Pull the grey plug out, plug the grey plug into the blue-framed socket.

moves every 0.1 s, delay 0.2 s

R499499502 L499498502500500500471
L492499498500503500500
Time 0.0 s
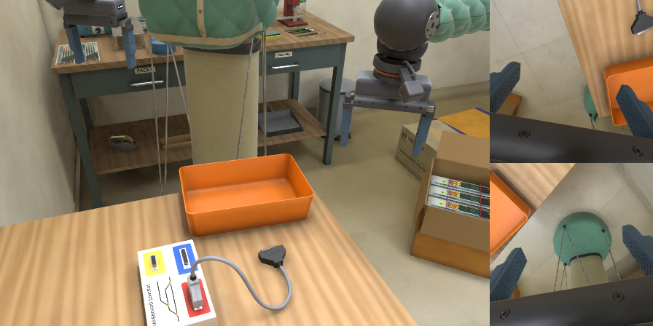C533 R429570455500600500403500526110e357420499 L560590404500600500403500526110e644543497

L481501492500509500500
L468504486500513500500
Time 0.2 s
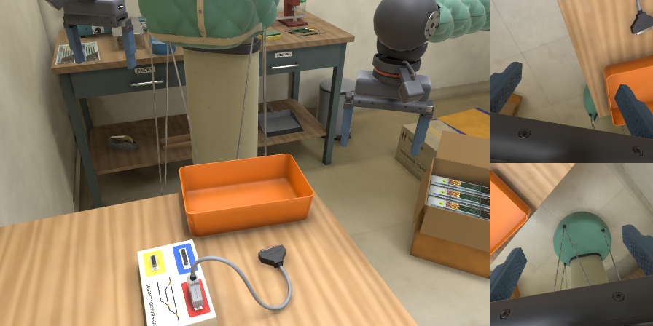C533 R429570455500600500403500526110e357420499 L560590404500600500403500526095e644543497

L458506482500514500500
L452507480499514500500
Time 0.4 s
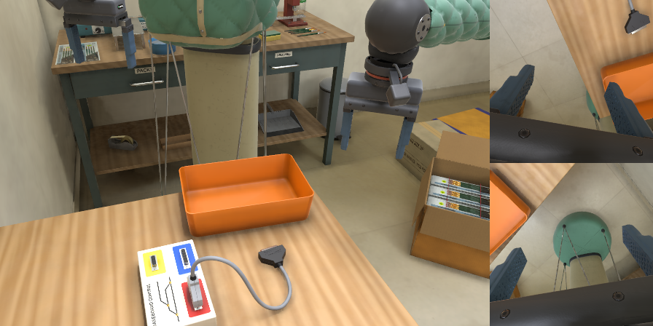C533 R429570455500600500403500526110e357420499 L555591401500600501406500534081e641548494

L453507480499514500500
L452507480499514500500e461520461
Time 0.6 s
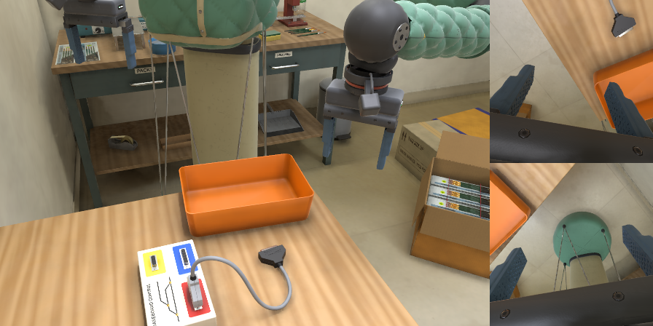C533 R429570455500600500403500526110e357420499 L545593396500600501410499544081e634557487

L453508480499514499500e463510461
R500498502 L454508480499514500500e460513464
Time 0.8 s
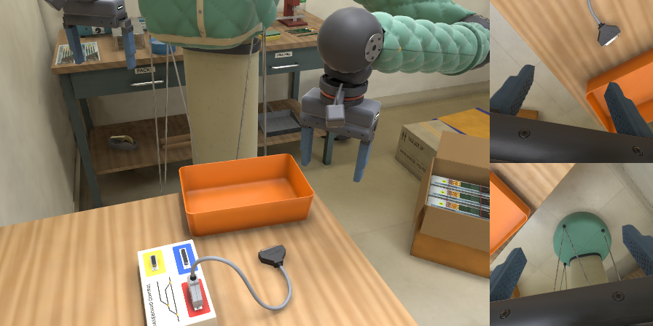C533 R429570455500600500403500526110e357420499 L535595391499600501415499553081e626564479

L453510480500515500500e456518467
L453512480500514500500
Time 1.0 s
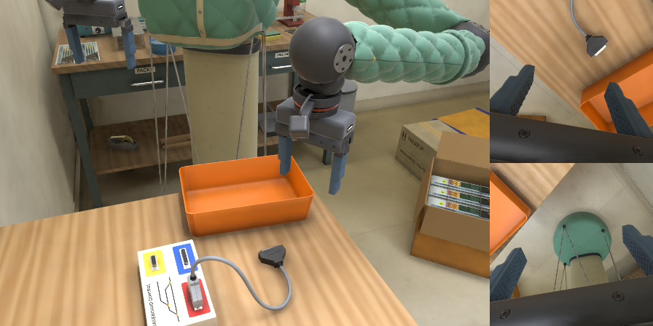C533 R429570455500600500403500526110e357420499 L525597386500600500421500562081e619566471

L454512480499514500500
L454513480499514500500
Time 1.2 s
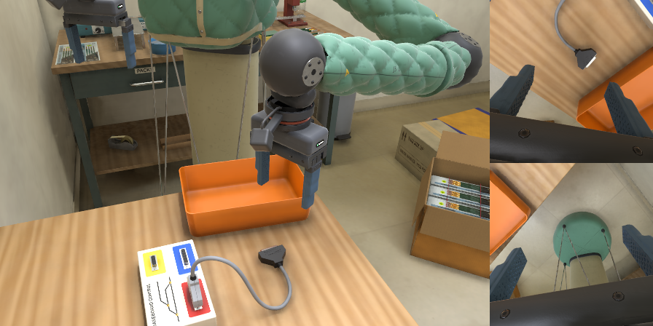C533 R429570455500600500403500526110e358419499 L513600380500600501430500572081e606571461

L454515480499515500500
L455518481500514500500
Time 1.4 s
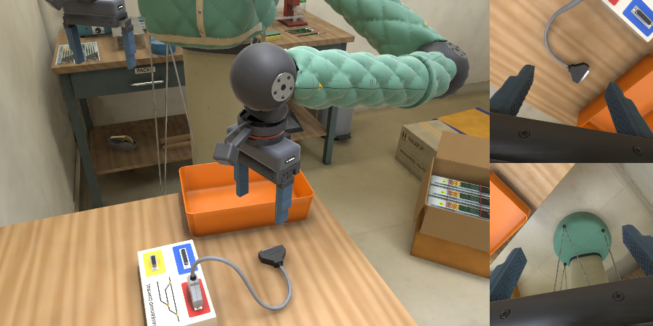C533 R429570455500600500403500526110e358419499 L505603377500600500436500577081e602573458

L457522482499514501500
L463525485499514501500
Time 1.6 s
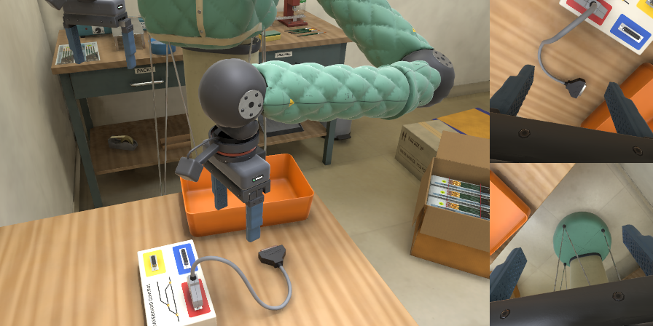C533 R429570455500600500403500526110e358419499 L496606372501600500445500584081e593575453

L472526488499514500500
L483523493499512500500
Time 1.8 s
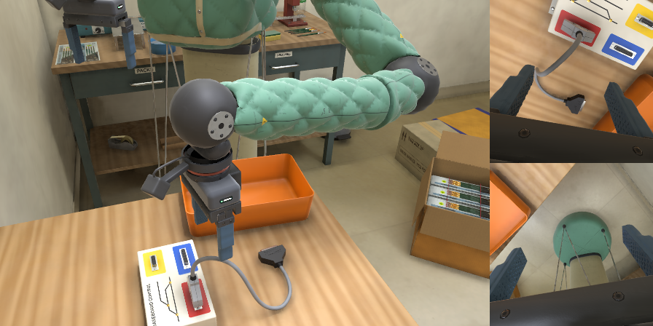C533 R429570455500600500403500526110e358419499 L487612368500600500454500589081e584577449

L491520497499508500500
L497512500500504500500
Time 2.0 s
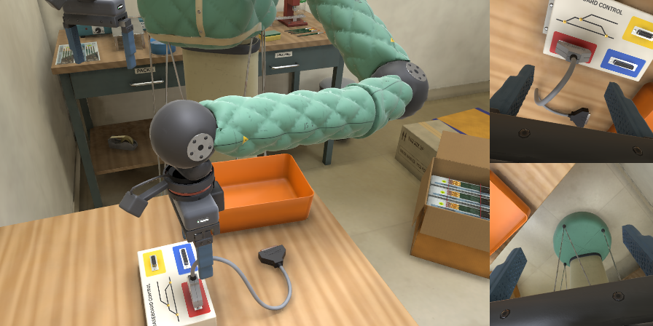C533 R429570455500600500403500526110e358419499 L481618365500600500464500593081e578578446

hold
hold
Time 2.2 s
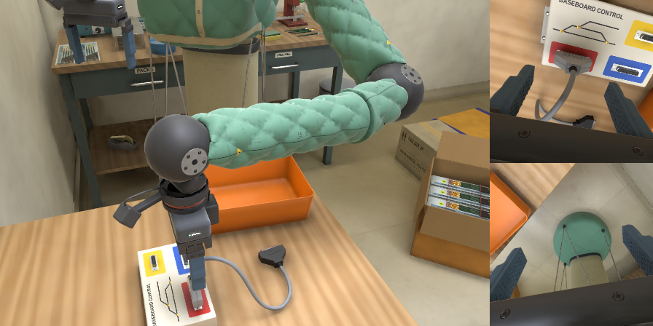C533 R429570455500600500403500526110e358419499 L480622364501600500468500595081e576580446

hold
hold
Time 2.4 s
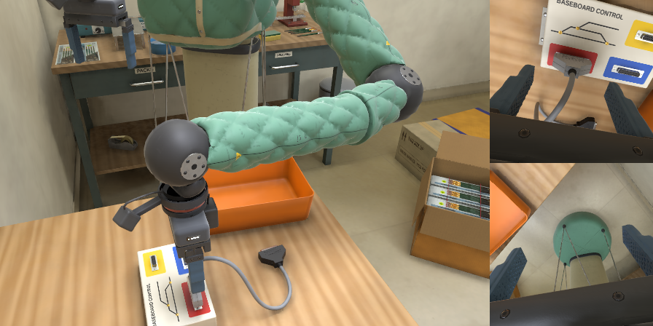C533 R429570455500600500403500526110e358419499 L480622365500600500469500595081e576580446

hold
L500497502
hold
R499499502
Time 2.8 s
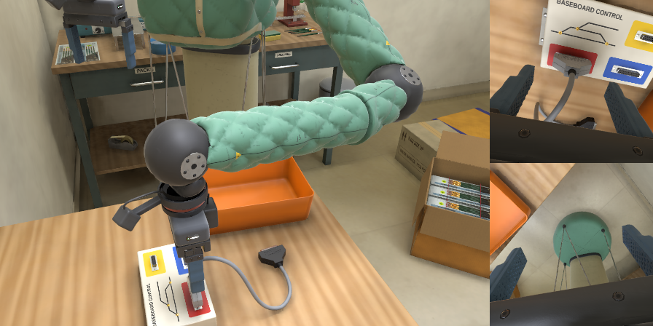C533 R429570455500600500403500526110e358419499 L480622365500600500469500595081e576580446

hold
hold
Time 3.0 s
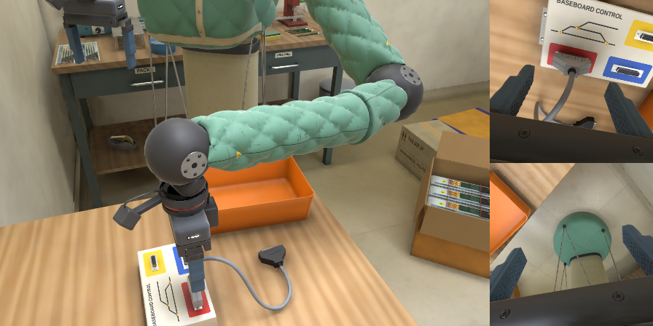C533 R429570455500600500403500526110e358419499 L480622365500600500469500595081e576580446

L499511502
L499524502
L500529502
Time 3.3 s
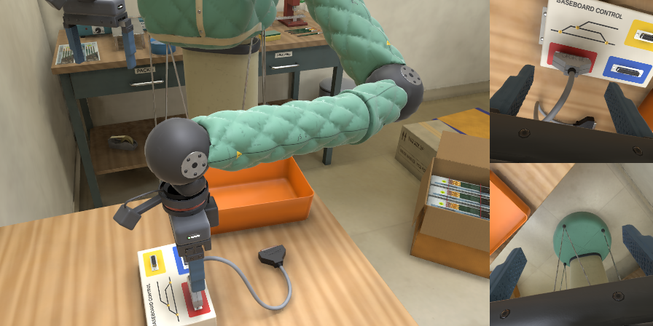C533 R429570455500600500403500526110e358419499 L480622365500600500469500595081e576580446

L500525501499499500500
L499520502
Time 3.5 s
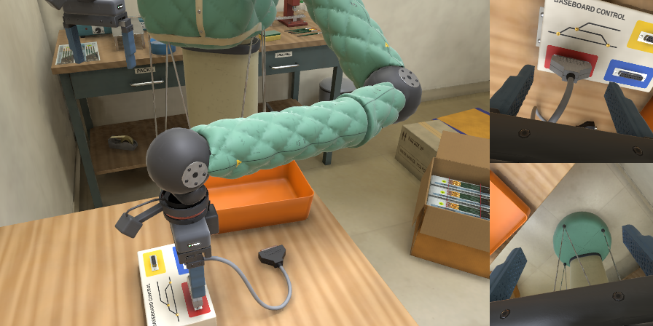C533 R429570455500600500403500526110e358419499 L480628365500600500469500595081e576582447

L499511501
hold
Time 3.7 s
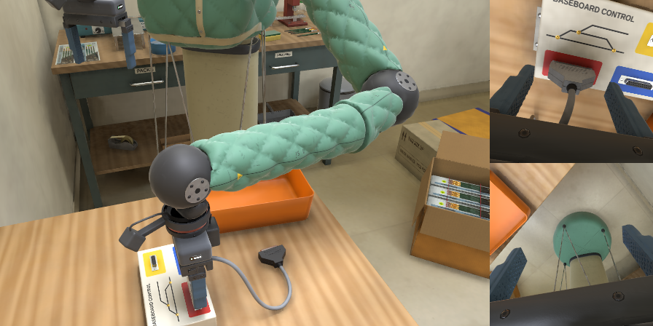C533 R429570455500600500403500526110e358419499 L480634365500600500469500595081e575584448

L500500501
L499499501500500500460
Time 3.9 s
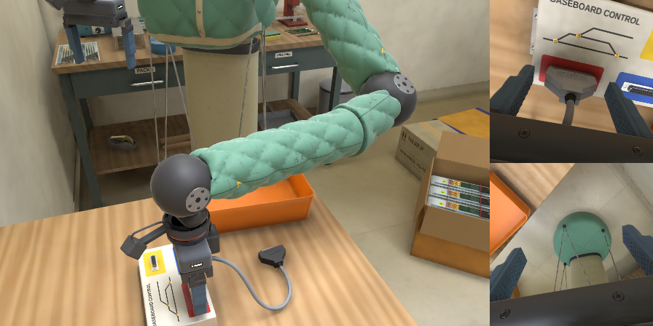C533 R429570455500600500403500526110e358419499 L480637365500600500468500595081e575585449

L499499501500500500460
L499499501500500500460
hold
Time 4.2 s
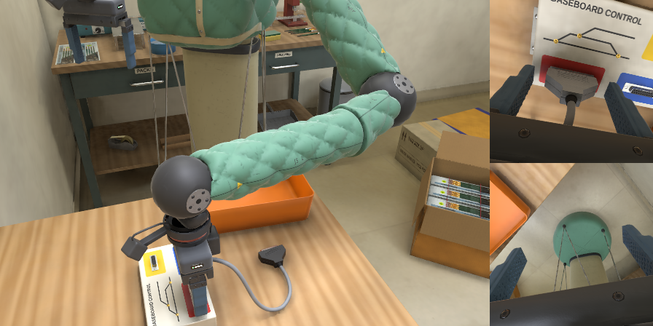C533 R429570455500600500403500526110e358419499 L480637365500600500468500595081e575585449

L500499502
L500499502500500500460
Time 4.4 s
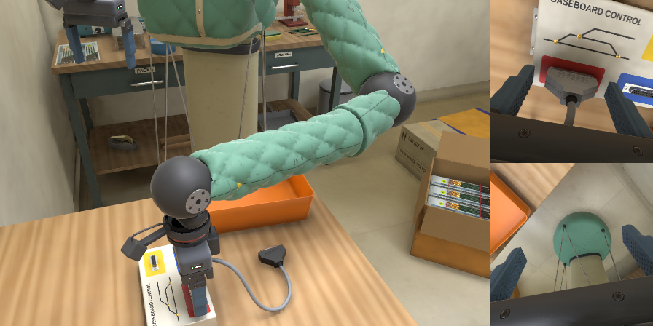C533 R429570455500600500403500526110e358419499 L480637365500600500468500595081e575585449

L500499502500500500460
L499499502500500500490
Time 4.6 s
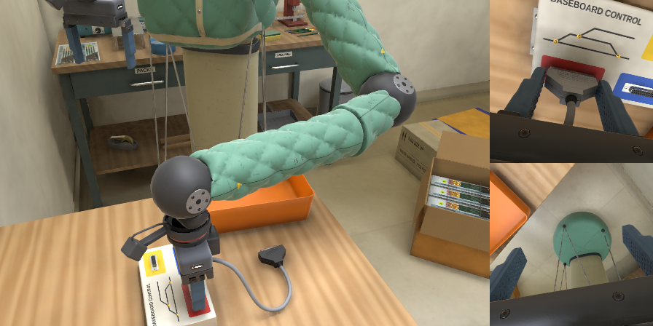C533 R429570455500600500403500526110e358419499 L480637365500600500468500595054e575585449

L499499502500500500490
L499499502500500500490
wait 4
L499493502
L499487502
L499482502
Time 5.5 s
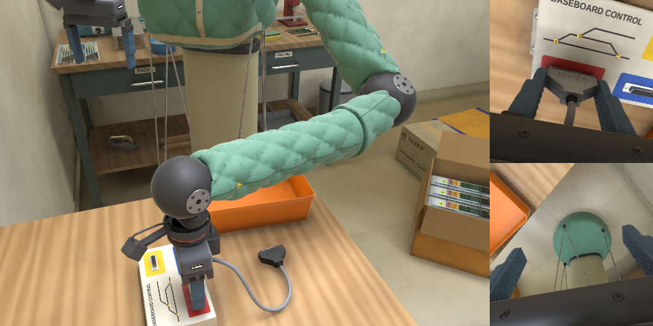C533 R429570455500600500403500526110e358419499 L480637365500600500468500595054e575585449

L499477502
L499473502
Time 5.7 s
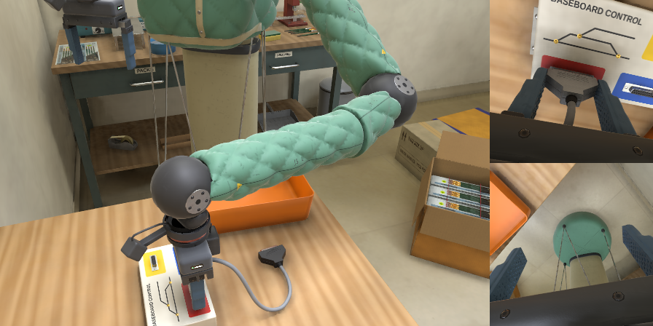C533 R429570454500600500403500526110e358419499 L480637365500600500468500595054e575585449

L499476502
hold
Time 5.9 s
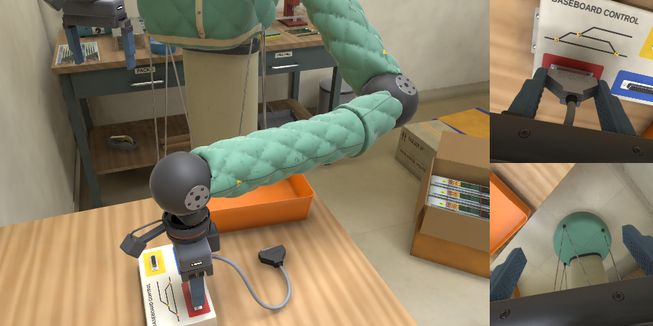C533 R429570455500600500403500526110e358419500 L480633365500600500468500595054e576585449

L499499499
hold
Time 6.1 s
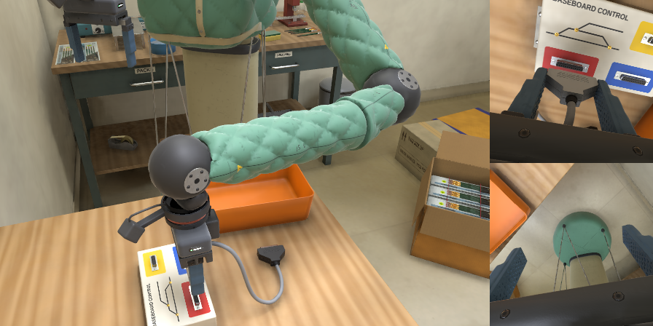C533 R429570456500600500403500526110e358419500 L480629366500600500468500595054e576583448

hold
hold
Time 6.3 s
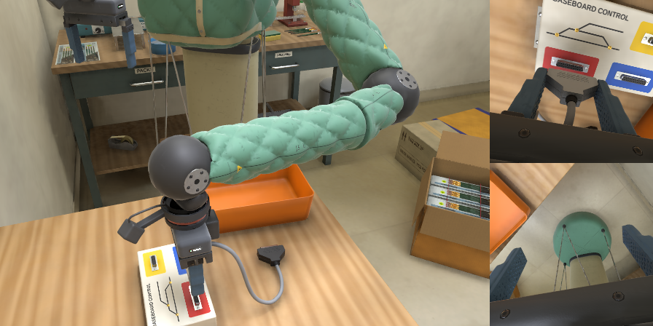C533 R429570455500600500403500526110e358419499 L480629365500600500468500595054e576583448

L500497503
L500497503
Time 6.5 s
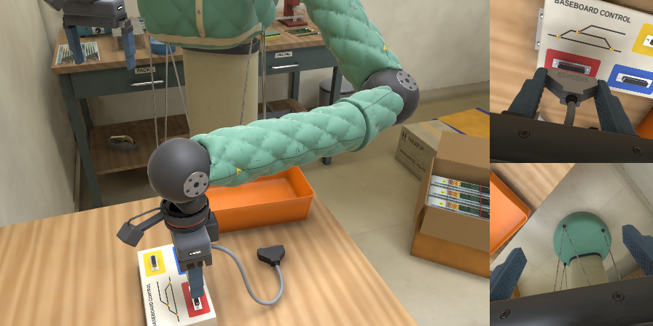C533 R429570455500600500403500526110e358419499 L480630365500600500468500595054e576583448

L500497503
hold
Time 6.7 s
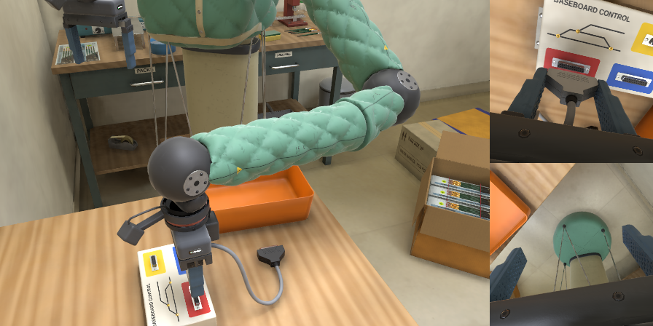C533 R429570455500600500403500526110e358419499 L480629365500600500468500595054e576583448

hold
hold
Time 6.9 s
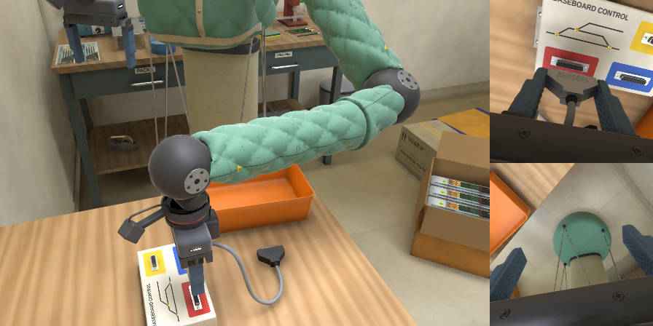C533 R429570455500600500403500526110e358419499 L480629366500600500468500595054e576583448

hold
L496497512e499500499
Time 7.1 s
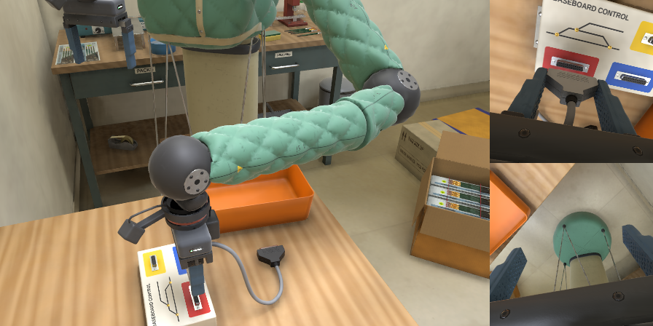C533 R429570455500600500403500526110e358419499 L480629365500600500468500595054e576583448

L492497524
L489499534499500501500
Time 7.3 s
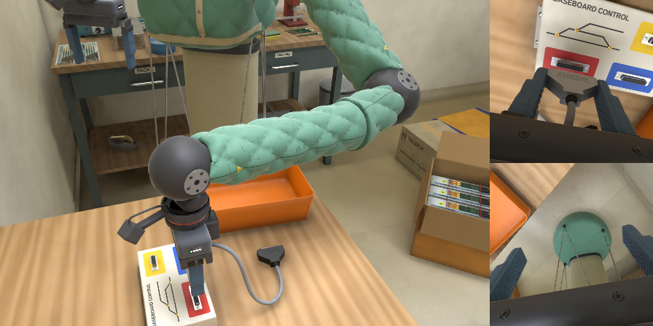C533 R429570455500600500403500526110e358419499 L480629366500600500468500595054e576583448

L488501539
L489504537
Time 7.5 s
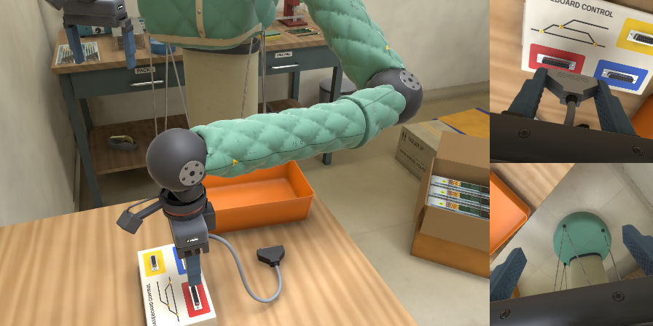C533 R429570455500600500403500526110e358419499 L478629372500600499468500595054e578583449

L490507532
L493507521
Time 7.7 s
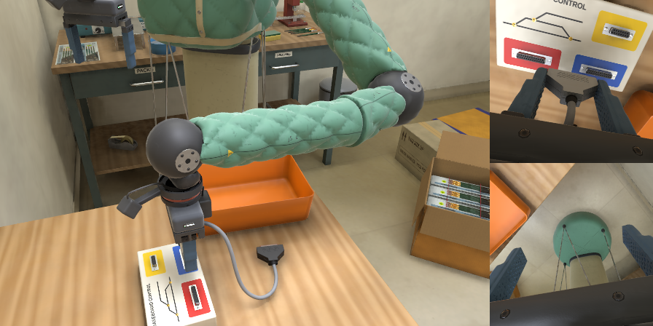C533 R429570455500600500403500526110e358419499 L475630380499600499468501595054e580585451

L495506512
L498505506
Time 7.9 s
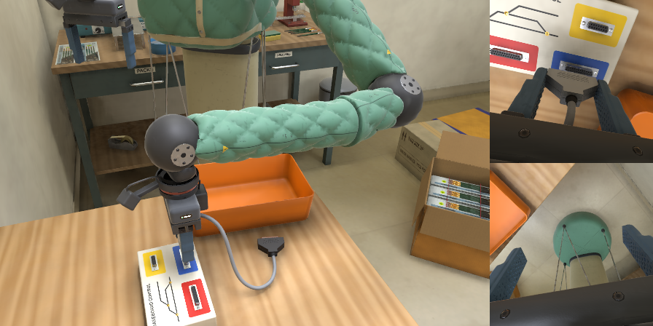C533 R429570455500600500403500526110e358420499 L473632386499600499468501595054e580587453

L499503503
hold
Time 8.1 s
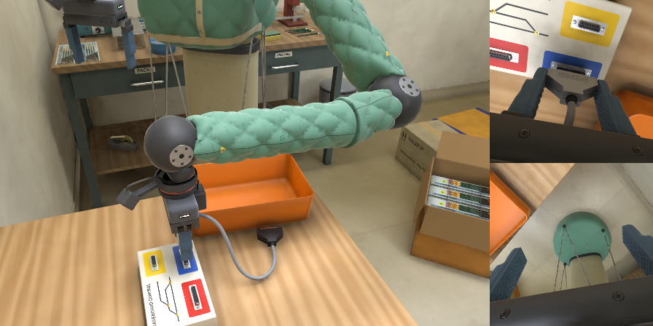C533 R429570455500600500403500526110e358420499 L473633388499600499468500595054e580588454

hold
hold
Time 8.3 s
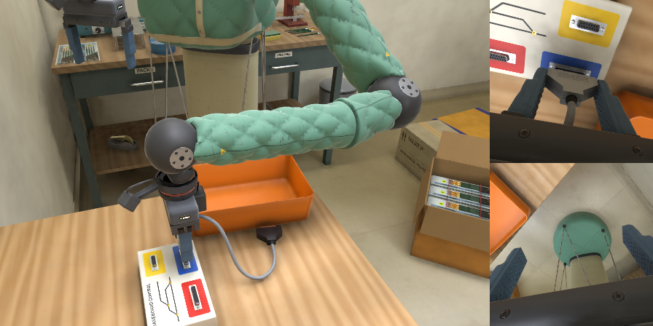C533 R429570455500600500403500526110e358420499 L473634388499600499468500595054e580589454

hold
L499499500500500501500
L499499499
hold
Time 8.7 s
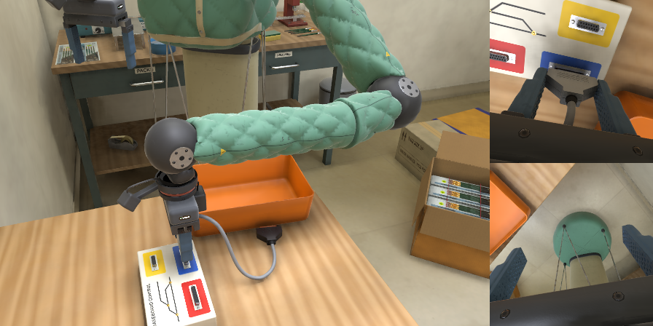C533 R429570455500600500403500526110e358420499 L473634388499600499468500595054e580589454

hold
L500499501
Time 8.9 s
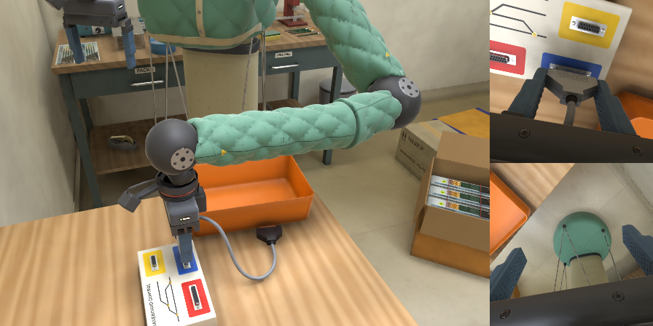C533 R429570455500600500403500526110e358420499 L473634387498600499468500595054e580589454

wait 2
L500499501
L500501501
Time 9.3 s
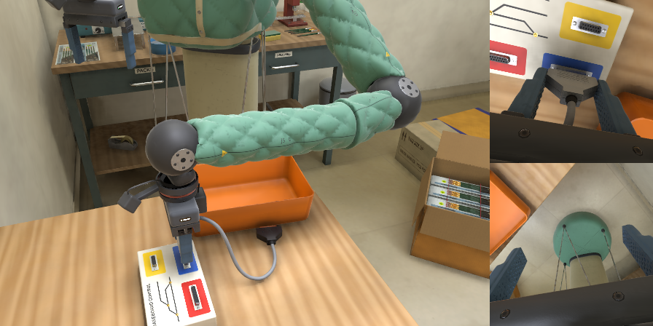C533 R429570455500600500403500526110e358420499 L473635387498600499468500595054e580589455

L500503501
L500505501
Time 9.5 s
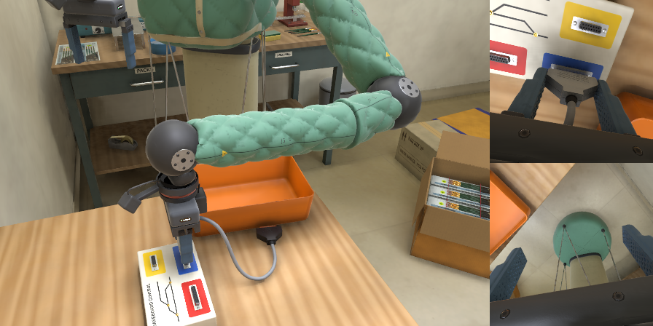C533 R429570455500600500403500526110e358420499 L473635387498600499468500595054e580589455

L500507501
L500510501
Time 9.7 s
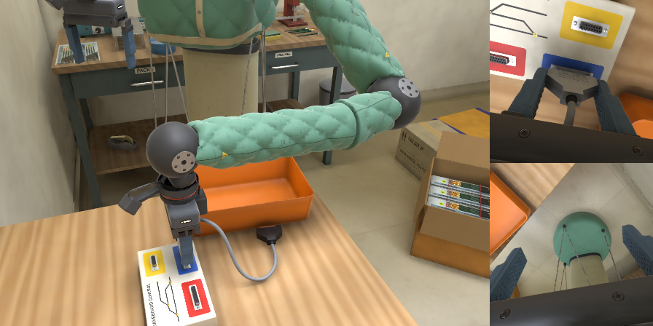C533 R429570455500600500403500526110e358420499 L473636387498600499468500595054e580589455

L500513501
L500516501
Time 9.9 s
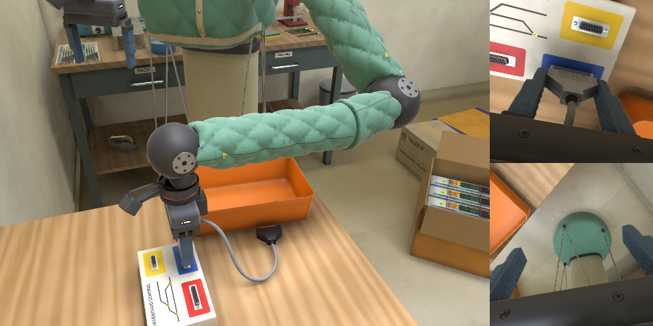C533 R429570455500600500403500526110e358420499 L473636387498600499468500595054e580590455

L500516501
hold
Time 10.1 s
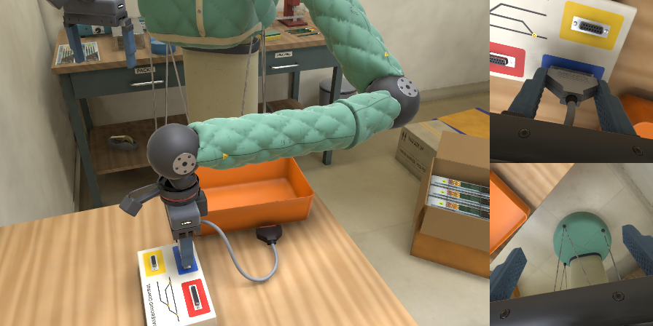C533 R429570455500600500403500526110e358420499 L473636387498600499468500595054e580590455

L500508501
L500503501
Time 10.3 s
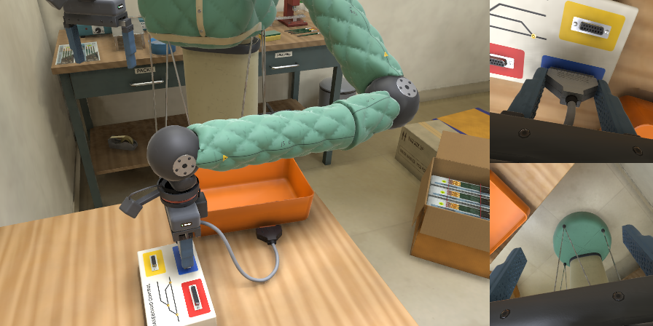C533 R429570455500600500403500526110e358420499 L473637387498600499468500595054e580590455

L500498501
L500495501
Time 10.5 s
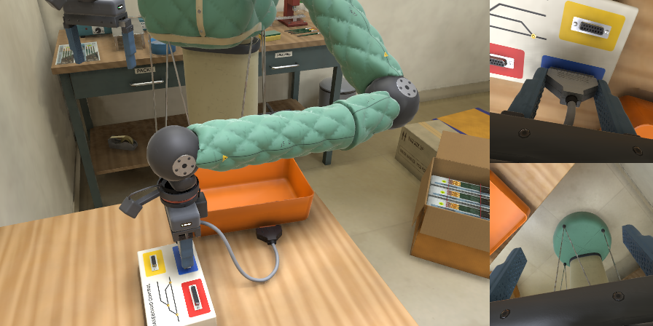C533 R429570455500600500403500526110e358420499 L473637387498600499468500595054e580590455

L500494501
hold
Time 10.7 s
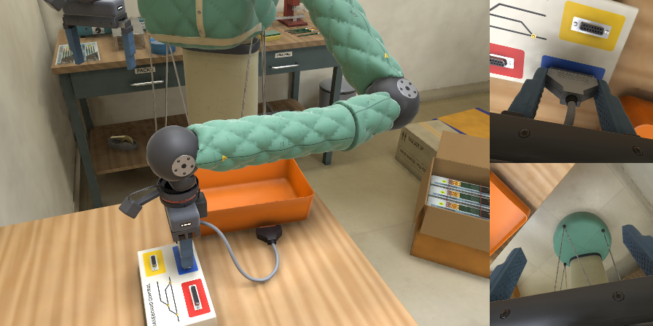C533 R429570454500600500403500526110e358420499 L473637387499600499468500595054e580590455

hold
hold
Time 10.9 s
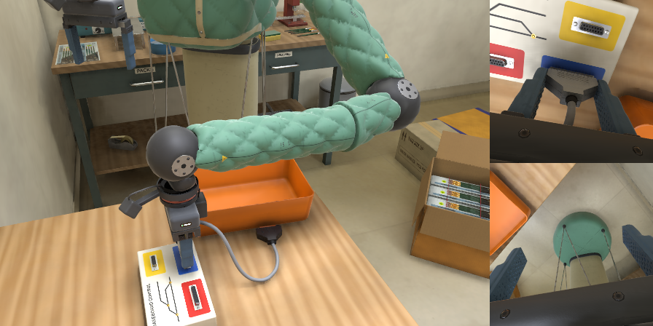C533 R429570455500600500403500526110e358420499 L473637387499600499468500595054e580590455

L500494501500500500528
hold
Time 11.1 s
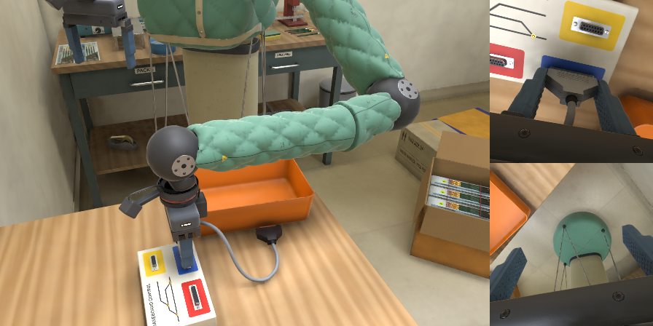C533 R429570455500600500403500526110e358419500 L473637387498600499468500595054e580590455

hold
hold
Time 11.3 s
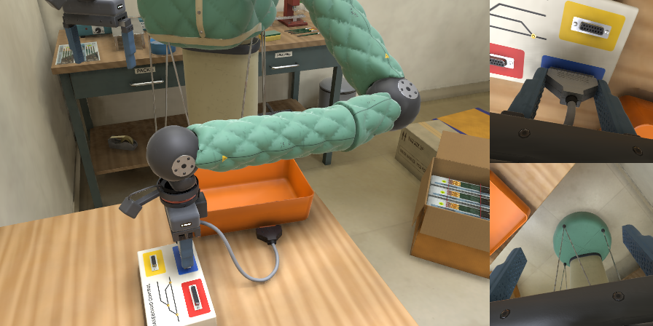C533 R429570455500600500403500526110e358419500 L473637387498600499468500595062e580590455

L499498501
L499488501
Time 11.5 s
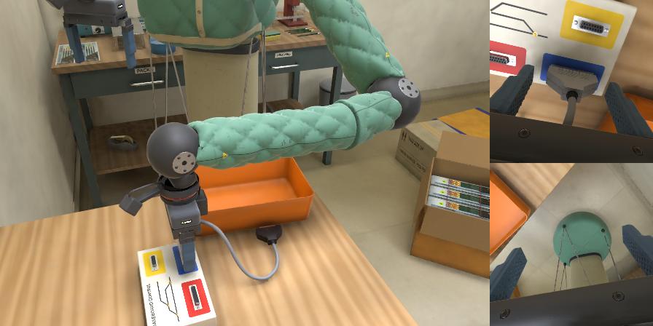C533 R429570455500600500403500526110e358419499 L473636387498600499468500595082e581590455

L499473501
L499459501
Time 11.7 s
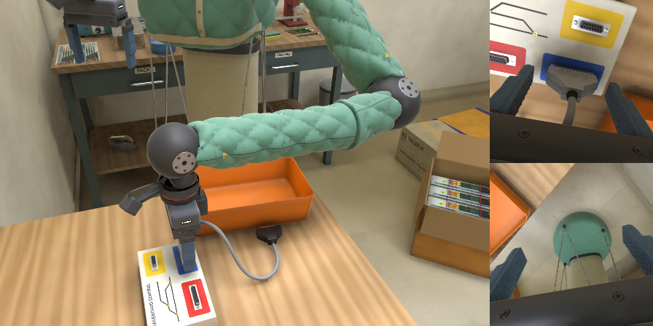C533 R429570455500600500403500526110e358420499 L473635387498600500468500595082e580590455

L499450502
L499447506
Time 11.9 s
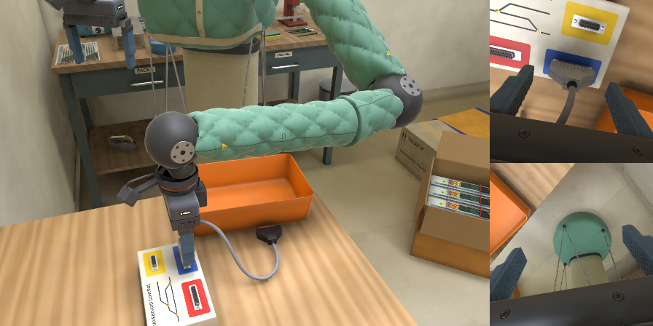C533 R429570455500600500403500526110e358420499 L473629387498600499468500595082e581588454

L499451511e501478487
L500462515e506473487
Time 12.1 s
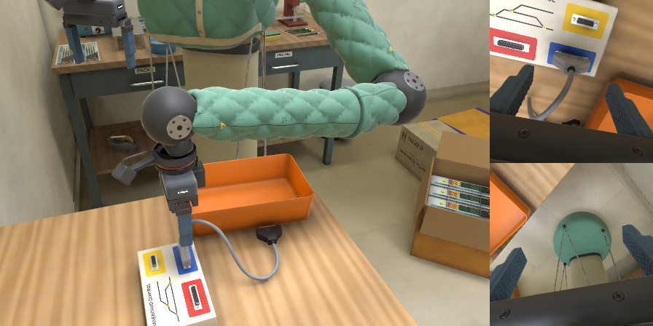C533 R429570455500600500403500526110e358420499 L473618387498600499468500595082e581585452

L500475515e506480491
L499486511
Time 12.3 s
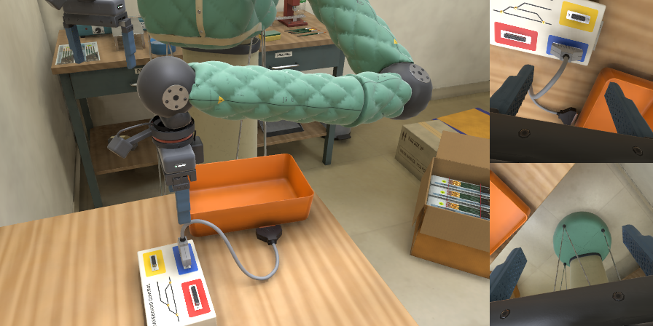C533 R429570455500600500403500526110e358419499 L473607391498600499468500595082e583577448

hold
L500498502
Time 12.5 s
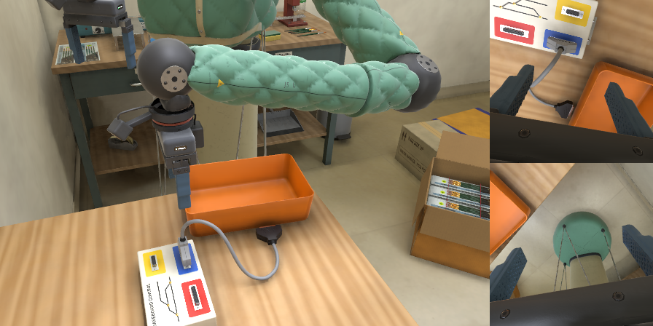C533 R429570455500600500403500526110e358419499 L473604393498600499468500595082e584575448

hold
hold
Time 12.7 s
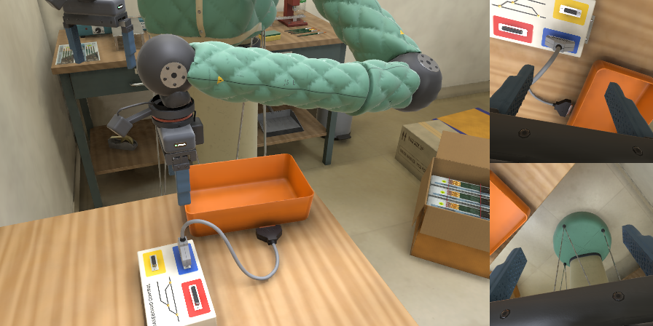C533 R429570455500600500403500526110e358419499 L473604393498600499468500595082e584575447

hold
hold
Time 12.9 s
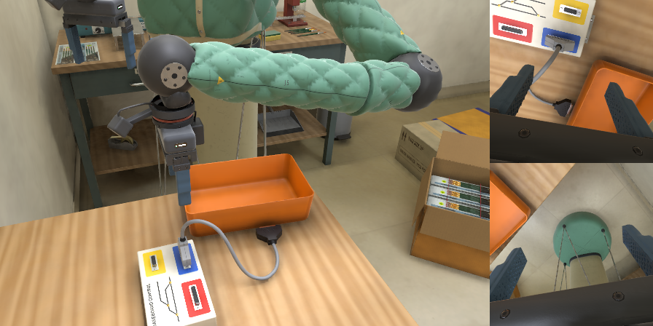C533 R429570455500600500403500526110e358419499 L473604393498600500468500595082e585575448

hold
L499498501
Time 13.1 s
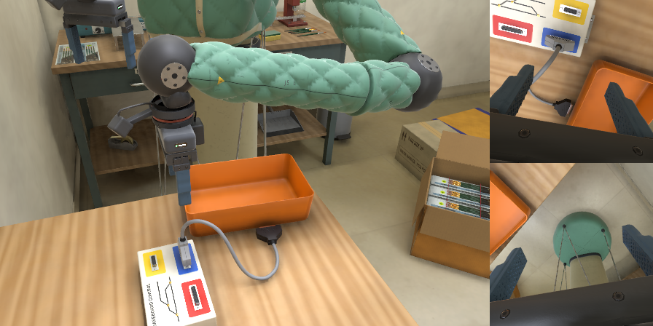C533 R429570455500600500403500526110e358419499 L473604393498600500468500595082e585575448

hold
hold
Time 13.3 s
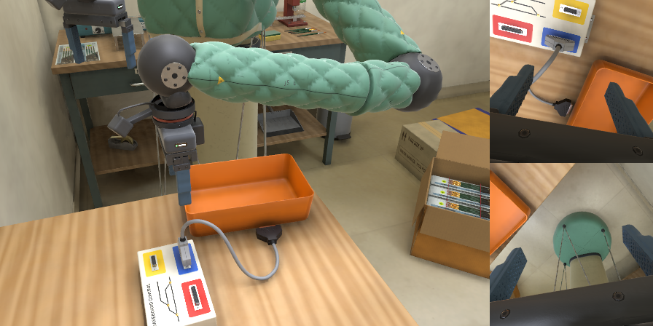C533 R429570455500600500403500526110e358419499 L473604393498600500468500595082e585575448

done
